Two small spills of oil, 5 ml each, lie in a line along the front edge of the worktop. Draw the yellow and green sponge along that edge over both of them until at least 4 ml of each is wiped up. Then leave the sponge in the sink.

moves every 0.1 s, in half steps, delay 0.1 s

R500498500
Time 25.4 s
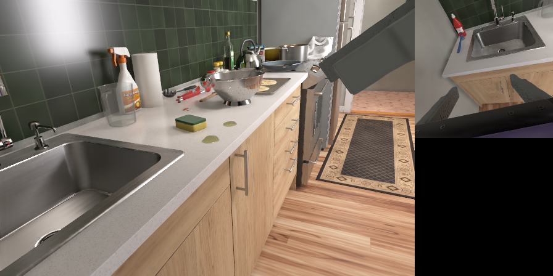C521 R523511313421558517529512595110e646506338

hold
R498498502498502500500
R496500502496504500500
R494500505494506501500
R493502507490508501500
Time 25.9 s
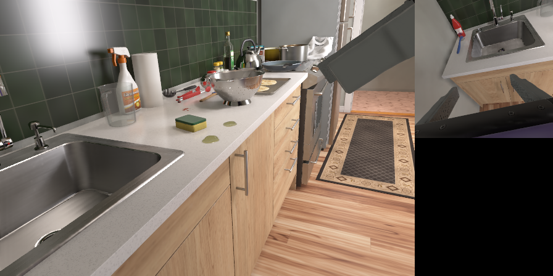C521 R522511314421558518532514594110e645506337

R491502507488512501500
R489502509486516501500
R485502512482518502500
R483502514480520502500e491494487
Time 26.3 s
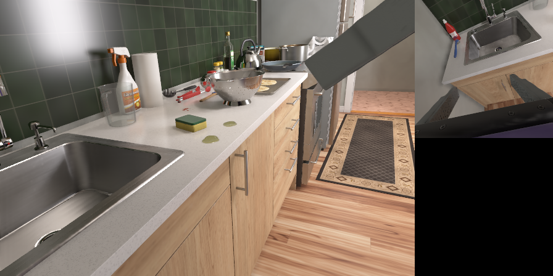C521 R520512316422560520542525587110e643506335

R482504516478522502500e490492485
R480504518476524502500e486494483
R478504520474528505500e482498482
R478506520470530505500e480498482
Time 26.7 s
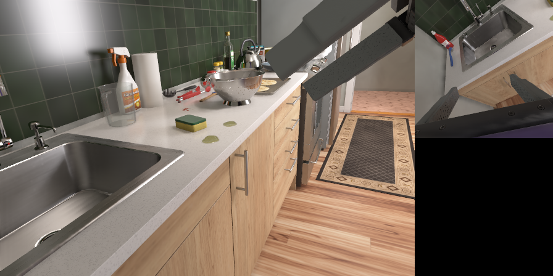C521 R515513320425561524556541572110e640505331

R476506523468532505500e478496480
R474506525467536508500e476494478
R473506527467538508500
R473506529465540508500
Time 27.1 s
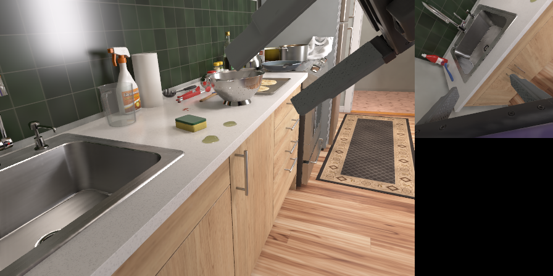C521 R510515325428564527569559543110e634504327

R471506531463542510500
R471508533461546512500
R472508537461548512500e467492477
R470508537459548512500e465488475
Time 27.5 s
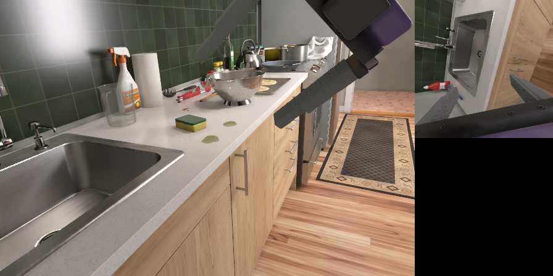C521 R503517332433567532571571499110e627503322

R470508537457552515500e461492476
R470508541457554517500e461496478
R472508543458556518500
R473508545458558518500
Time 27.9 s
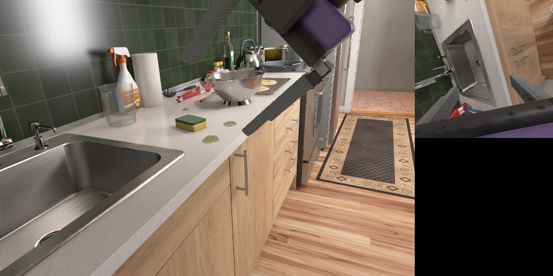C521 R497519341439570536551570450110e618501317

R473508547456560519500
R473508549456562521500
R475508549458562522500
R475508551458564522500
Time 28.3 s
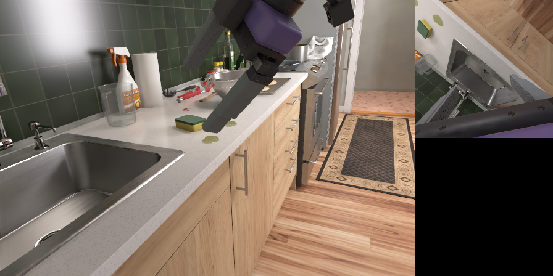C521 R491521351445574540509552415110e607500313

R477508553456566525500
R477508553459566526500
R479508552461568526500
R482508554461568526500
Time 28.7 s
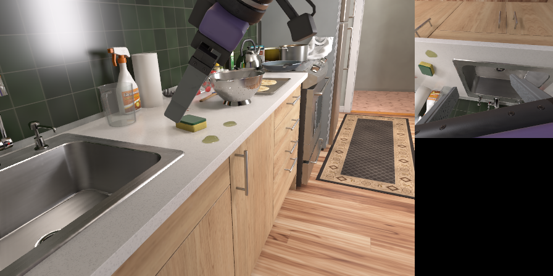C521 R485523363452577542456520413110e595498309

R484508556461570528500
R484506556461570530500
R486506556463570530500e443496498
R488506556465570528500e444498500
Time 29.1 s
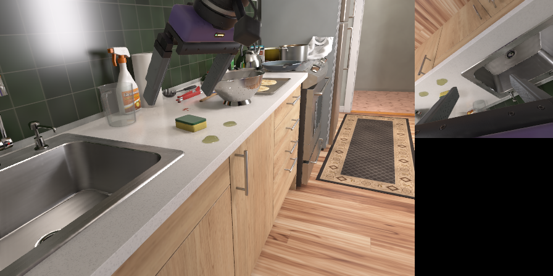C521 R482526375458579543417484447110e583496308

R490506557465570530500e444496502
R492506557467570530500e446494502
R494506555467570530500e446494504
R493504553469570529500e446494506
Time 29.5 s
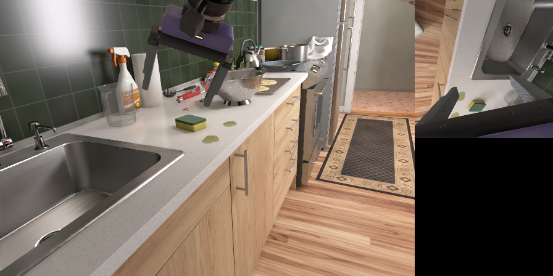C521 R479527387463582544409458503110e571495309

R496504555471568529500e448494507
R498504555473568529500e449494509
R499504552473566529500e451494511
R501504550475564529500e453496513
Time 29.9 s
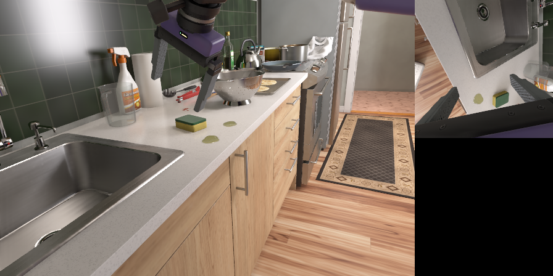C521 R478529399468584544436447555110e559493311

R503504550477564529500e457496513
R503502548477562529500e455496515
R503502546477560527500e455494515
R505502546478558524500e457494515
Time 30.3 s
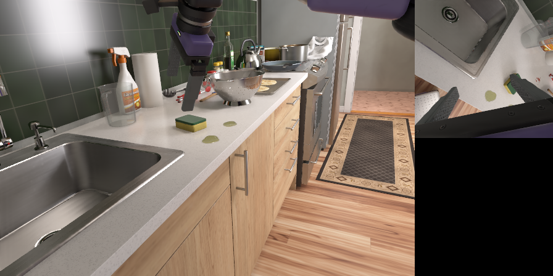C521 R479530409471585543482451585110e549492314

R507502544482556524500e462498518
R506502542482554524500e463494516
R506500540484552524500e467496515
R508500537484550522500e466494518
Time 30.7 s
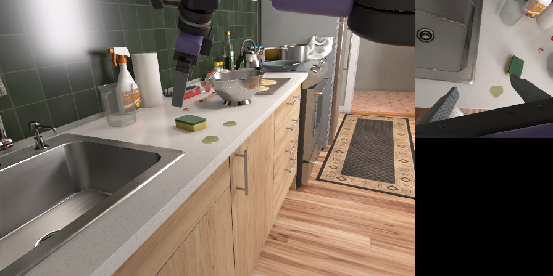C521 R480531418473586543527464589110e540491318

R510500535486546520500e468498519
R508500533488542519500e472498517
R507500531488540517500e473496515
R509500529490538515500e475496515
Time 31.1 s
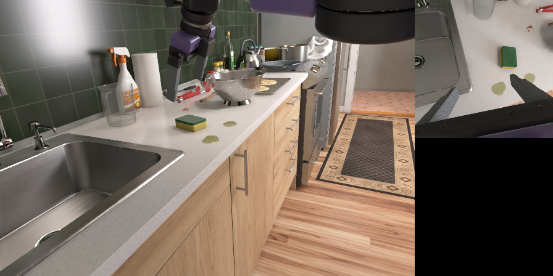C521 R481531426475587543559479578110e534490321

R509500525490534515500e479498512
R508500523492530515500e481500514
R508498521493528513500e483498514
R506498517493524511500e485496510
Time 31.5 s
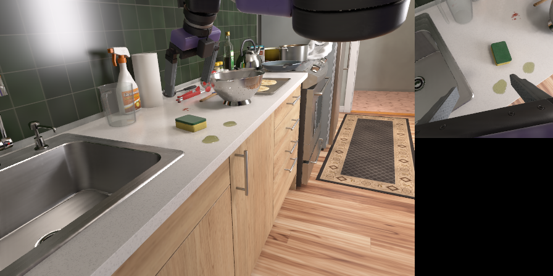C521 R482532431476587543578491562110e530489324

R506498515495520509500e487496509
R507498513495518507500e489498507
R505498510497514506500
R505498508496510504500
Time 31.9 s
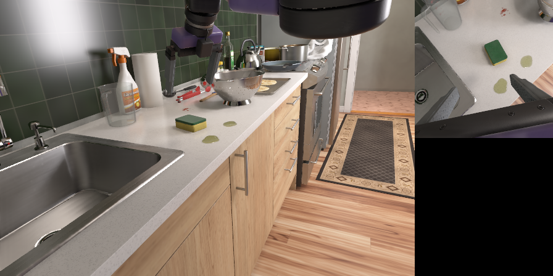C521 R483532434477587542586498551110e527489326

R505498506498508504500
R502498504
hold
hold
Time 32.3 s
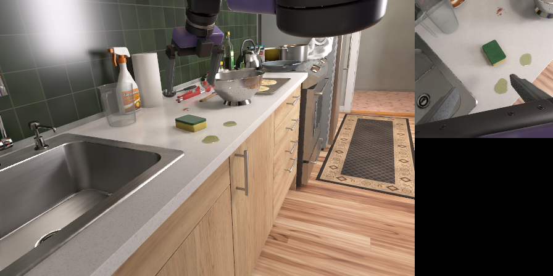C521 R483532434477587543588500548110e527488326

hold
hold
hold
R504496502
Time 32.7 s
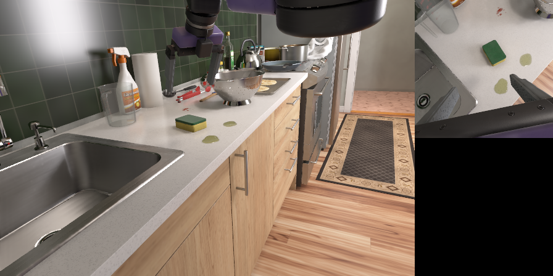C521 R483532434477587543588500548110e527488326

hold
hold
hold
R503504508e500522504
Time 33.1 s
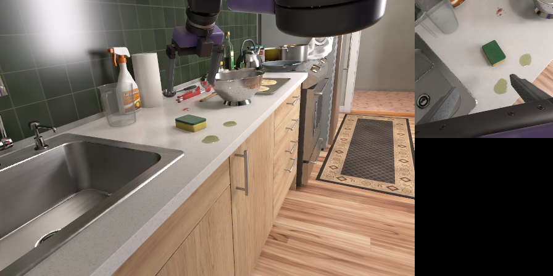C521 R483532435477587543588500548110e526488326

R506514517504500502500e503542514
R508530533507500505500e506554517
R509544549511500507500
R511556563513500507500
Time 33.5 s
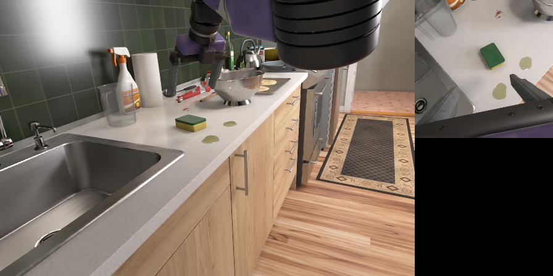C521 R485539442474584547588500548110e527499330

R511560567515498508500
R511558565515500508500e509550525
R510550557513500509500e498520516
R508534539509500507500e497512510
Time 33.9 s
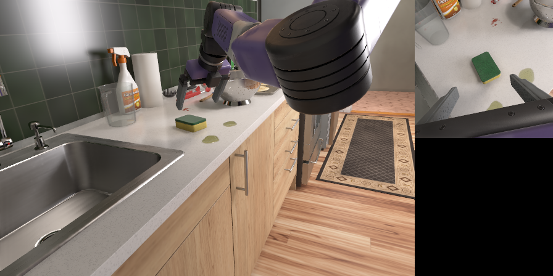C521 R486552455470578555588500548110e528510336

R506518523506500503500
R505506510
hold
R502498500
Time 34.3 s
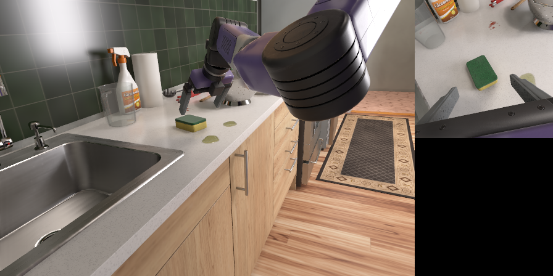C521 R487554458469576557588500548110e529512337

hold
R500498502500500500478
R498500504502498502500e500500502
R497504508504494504500e502504502
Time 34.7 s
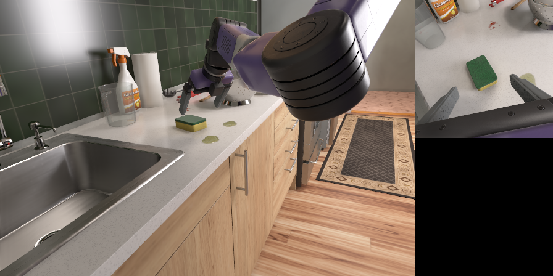C521 R487555459468575558587500549105e529512337

R493510515507488507500e507518507
R490516523511482509500e520544518
R487520530515478510500e541572530
R483524532515476512500e553586541
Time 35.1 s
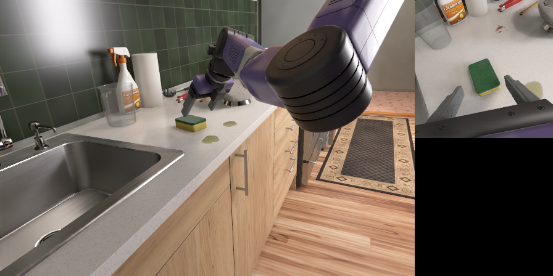C521 R484558464457568559581500559088e533521341

R481526534513478511500e549578545
R479526532511484509500e539562546
R477528531507490505500
R479530526
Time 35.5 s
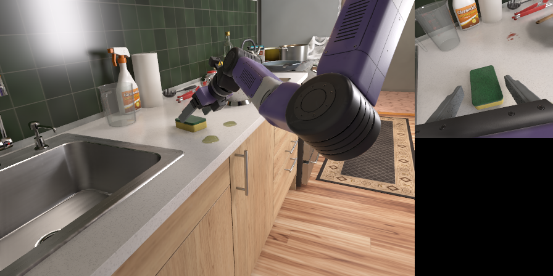C521 R479565471446561558573500569088e541534351

R482524522500498502500
R487516513
R495506507
hold
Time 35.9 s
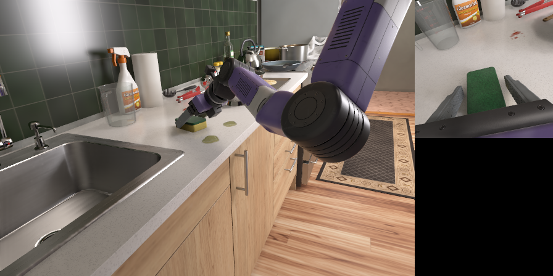C521 R476569474445561557572500569088e540536354

hold
R502498500502500500460
R502498500502500500460
R502498500500500500460
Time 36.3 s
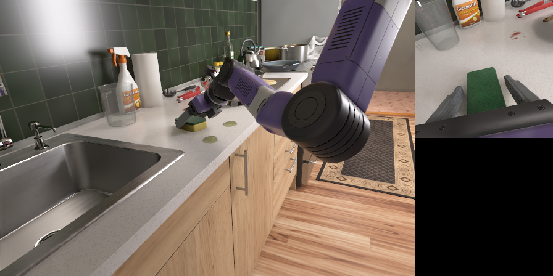C521 R476569474445560558572500569076e540536354

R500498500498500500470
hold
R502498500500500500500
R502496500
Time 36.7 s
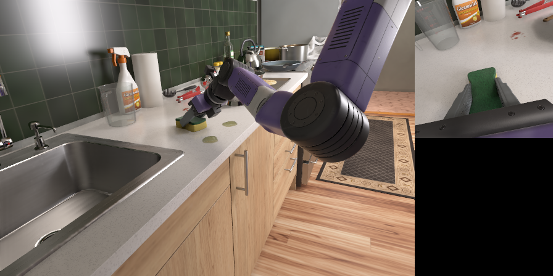C521 R476569474445560558572500569048e540536354

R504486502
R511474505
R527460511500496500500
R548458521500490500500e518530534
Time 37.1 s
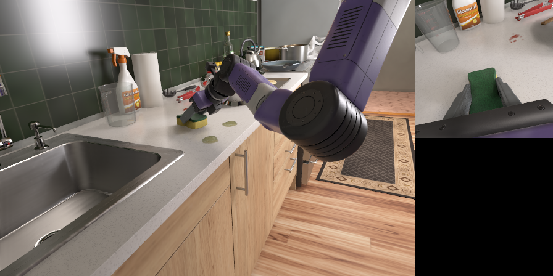C521 R479564475444561557571500570057e539536356

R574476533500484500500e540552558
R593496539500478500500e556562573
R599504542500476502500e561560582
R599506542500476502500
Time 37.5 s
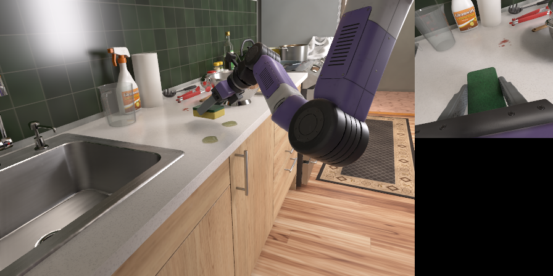C521 R497562483437560549561500579064e550548370

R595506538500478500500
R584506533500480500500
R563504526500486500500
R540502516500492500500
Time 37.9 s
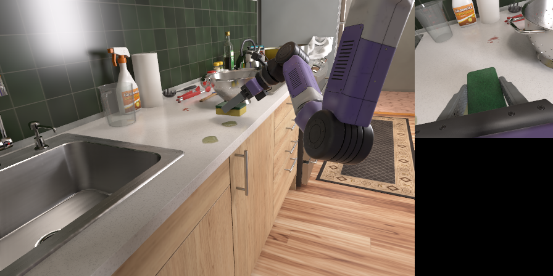C521 R514563490430560539549500587050e561555385

R519502506
R506500501
hold
hold
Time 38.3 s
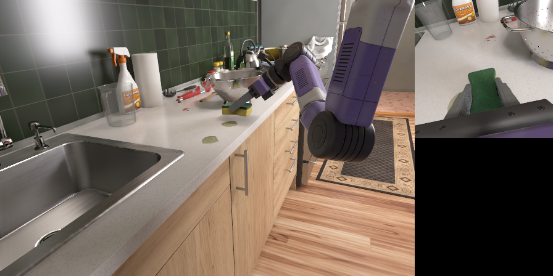C521 R517564491430560538548500588048e562556386

hold
R500498500
R498498500
hold
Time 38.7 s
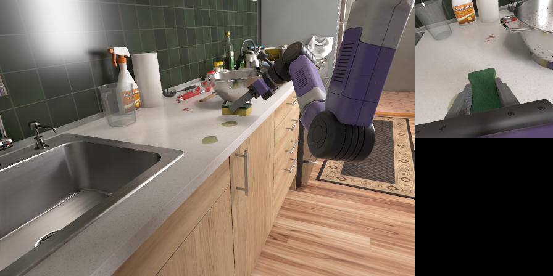C521 R516564491430560538548500588048e562556386

R500498498
hold
hold
R500510498
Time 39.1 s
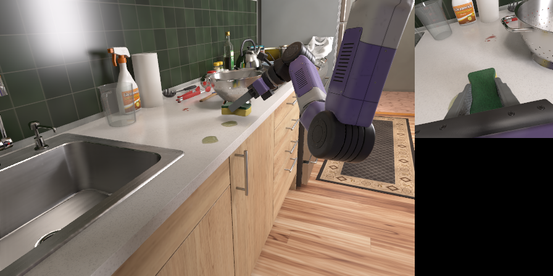C521 R516564491430560538548500588048e562556386

R499522494
R495526486
R492522479
R487512469
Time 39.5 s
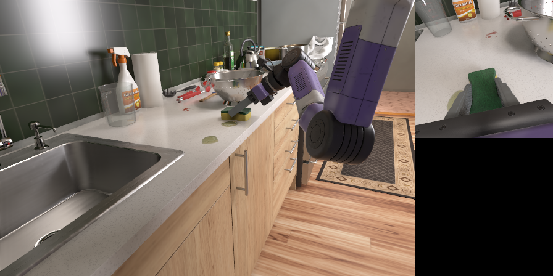C521 R515569488430560539548499588048e559554381

R482504464498498500500
R480502462
R482502462
R480502460
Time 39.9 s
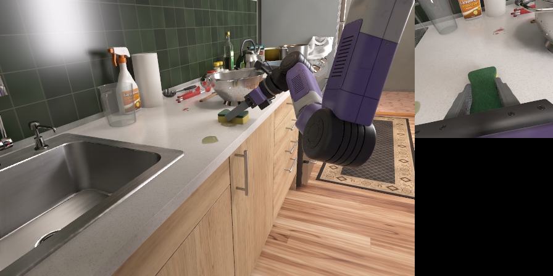C521 R511569481430560538547500588048e555551373

R480500460
R480500462
R480500462
R482500462
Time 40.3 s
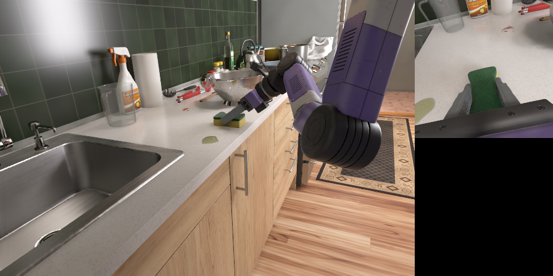C521 R507569473429560538547500588048e551547364

R482500462
R480500462
R480502460
R482500460
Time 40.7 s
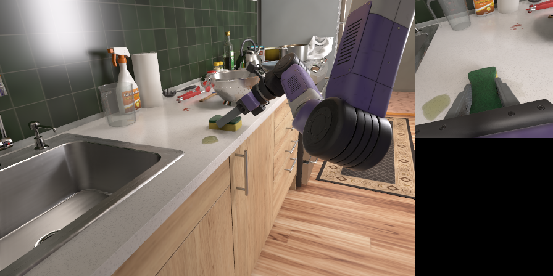C521 R503569465430560538547500588048e550541355

R482500462
R480502462
R480500462
R482500462
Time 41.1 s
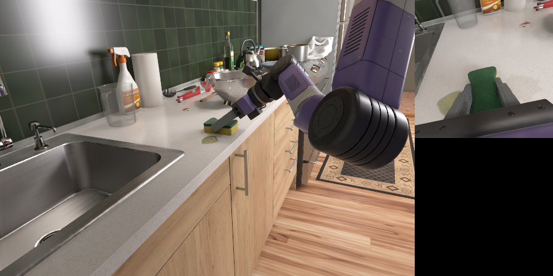C521 R499569457430560538547500588048e549536346

R482500462
R480500462
R480500462
R480500460
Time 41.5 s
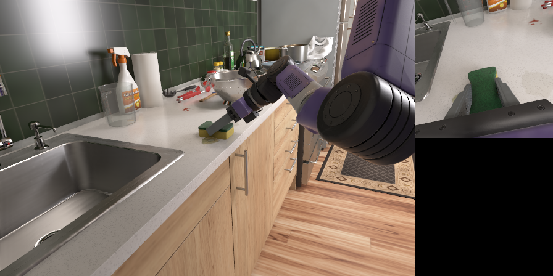C521 R495569449430560538547500588048e549529338

R482500460
R482500462
R482502464
R480502462
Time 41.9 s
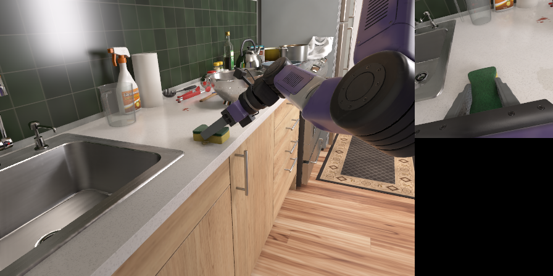C521 R491569441430560538547500588048e551523331

R480500460
R480500460
R480500462
R480500462
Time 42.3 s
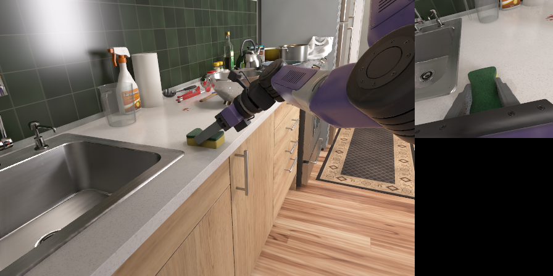C521 R487569433430560538547500588048e552516325

R480496462
R474478464
R468458467
R466442467
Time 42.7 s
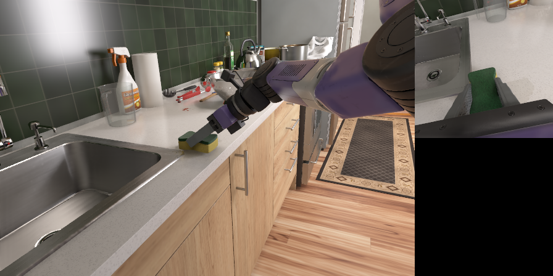C521 R481565426429560537547500588048e552507320

R467436469e491442475
R473448477e508470483
R484466484e519496490
R493484493e514506497
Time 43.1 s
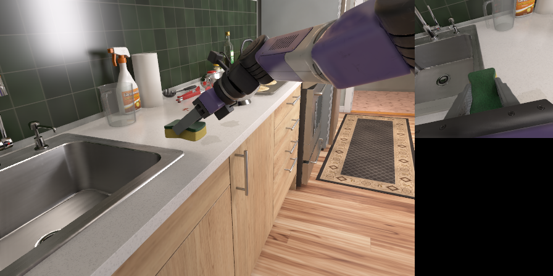C521 R475555420430560538547500588048e552499316

R498494498e506504499
Re502502500
R502498500
hold
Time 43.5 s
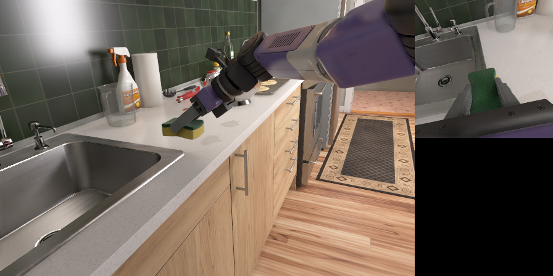C521 R475554420430560538547500588048e553500315

hold
hold
R504498502
hold
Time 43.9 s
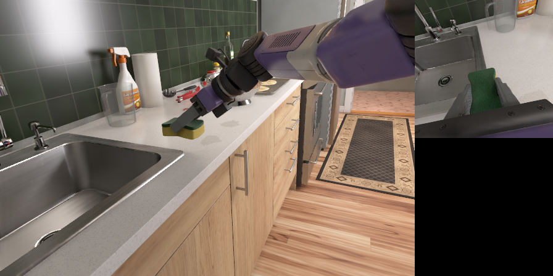C521 R475554420429560538547500588048e553500315

hold
hold
R490498497500496498500
R475500493500492496500
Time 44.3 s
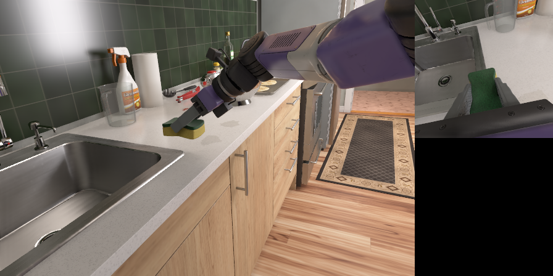C521 R474554420429561537546500589048e552500316

R452502485499484494500
R431504477499476492500e456508523
R415504473499472490500e445510532
R404506470499468488500
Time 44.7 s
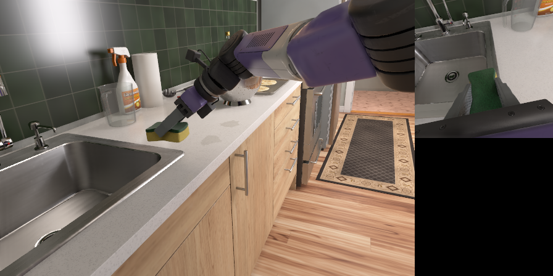C521 R460556415428565525531498595048e543501321

R402504468499466488500
R402502468499466488500
R402502468499466488500
R404500468497466490500e433494555
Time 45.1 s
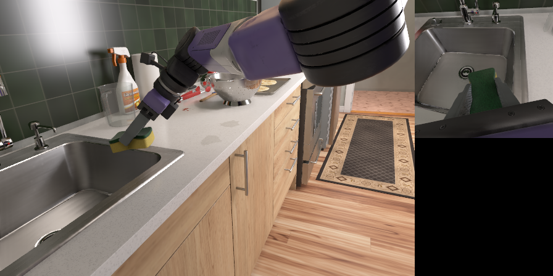C521 R438557408431572507506497600048e527499330

R404498468497466490500e436492557
R406498470499466488500e440504565
R413498471499468490500e449514568
R427498475497474492500e454504563
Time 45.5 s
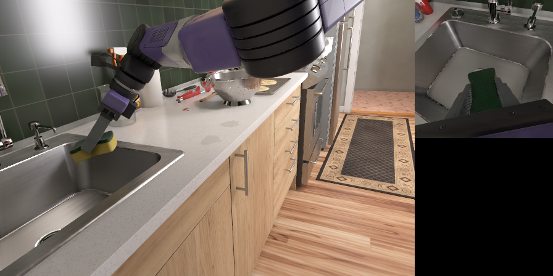C521 R417558402439578490481498598048e514500344

R448498481497482494500
R468496487498488498500
R485496493500494500500
hold
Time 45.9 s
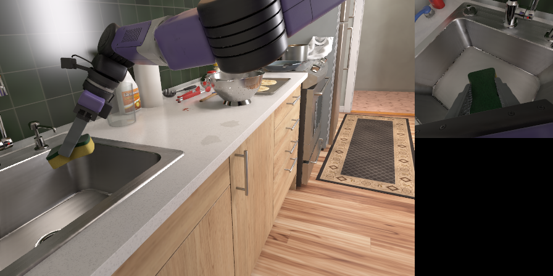C521 R409558399443580483471500596048e509498351

hold
hold
R502508500
R502524500
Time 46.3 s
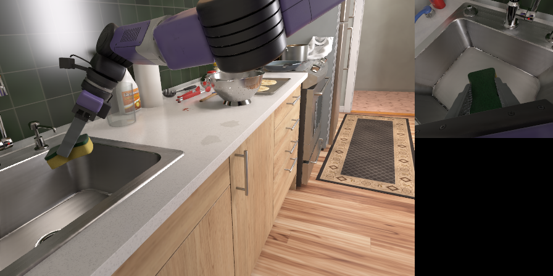C521 R409559399442580483471500596048e509498351

R502548500
R502568500
R504586502e510546521
R504596502e513550525
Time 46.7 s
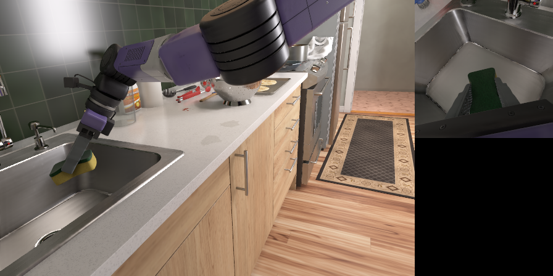C521 R409574399443580483471500596048e511505354

R502600502e511548531
R502598500e510542533
R502594500e508540535
R502588500
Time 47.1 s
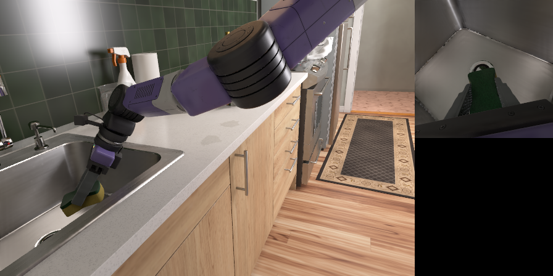C521 R409596399443580483471500596048e513515362

R504572500
R504552500
R502536500
R502524500
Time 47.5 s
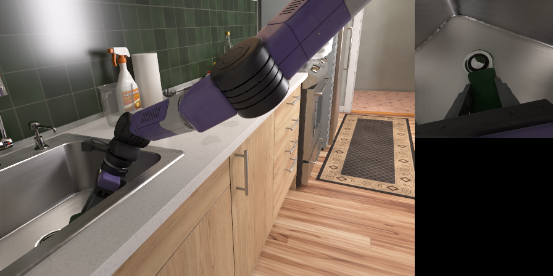C521 R409609399443580483471500596048e513519368

R502510500
hold
hold
R502498500
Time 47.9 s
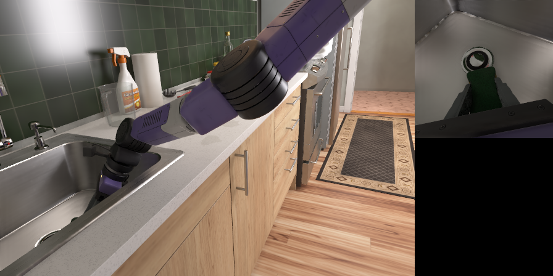C521 R409611399442580483471500596048e513520368

R502498500500500500540
hold
hold
hold
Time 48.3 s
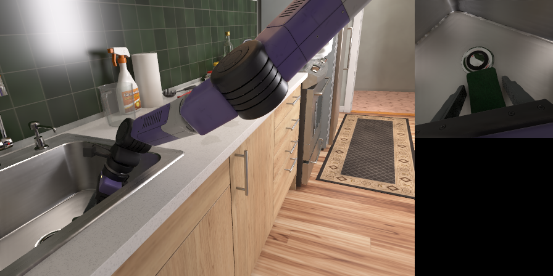C521 R409611399442580483471500596088e513520369

R502494500
R502484500
R504470502
R506444503
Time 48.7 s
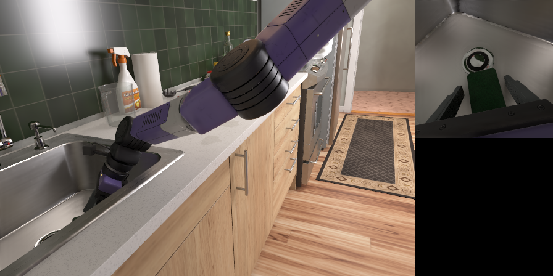C521 R409608399442580483471500596088e513519367

R510420503e504480461
R516404502498500502500
R525398507499500506500
R531394509497500510500
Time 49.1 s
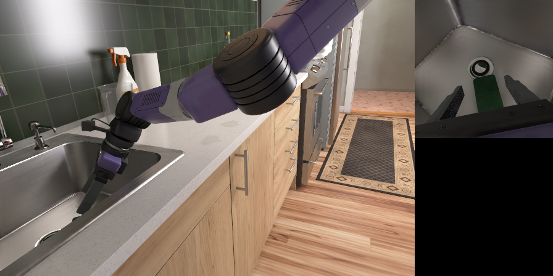C521 R413589400440578483472500596088e515514357

R539396512495498513500e514484458
R548400513494498517500e516490464
R552406515494500519500e519494468
R552414515494500519500
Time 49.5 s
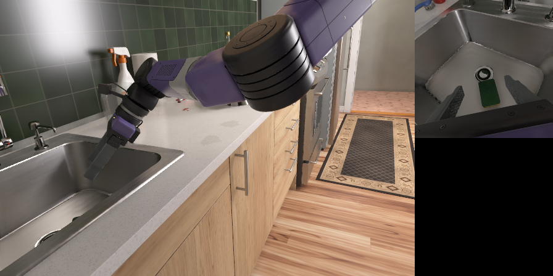C521 R422568403432570480472500596088e519511348

R548424515494498519500
R535444512495498515500
R523466508497500508500
R512482503
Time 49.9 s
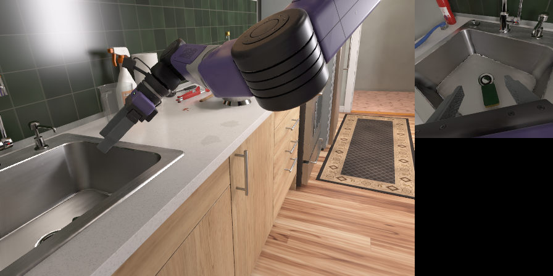C521 R430556405425562478471500596088e520510345

hold
hold
hold
hold
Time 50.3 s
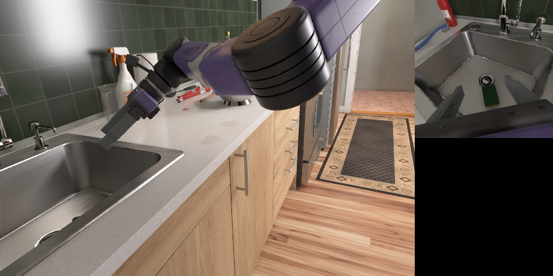C521 R430555405425562478471500596088e520510345

hold
hold
hold
hold
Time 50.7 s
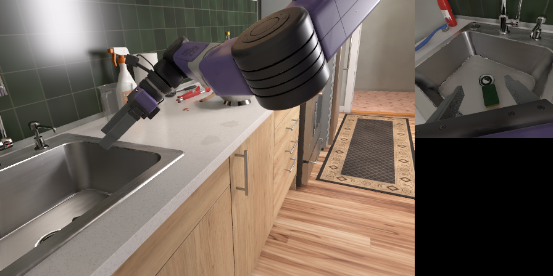C521 R430555406425562478471500596088e520510345

hold
hold
hold
hold
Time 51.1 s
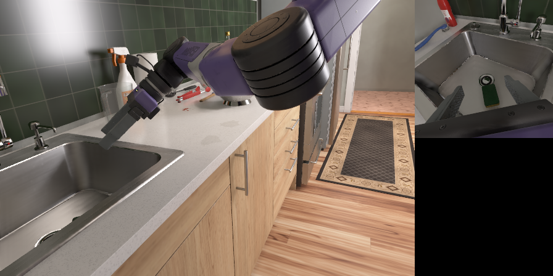C521 R430555406425562478471500596088e520510345

hold
hold
hold
hold
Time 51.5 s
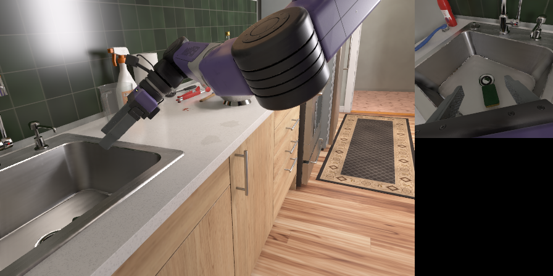C521 R430555406425562478471500596088e520510345

done
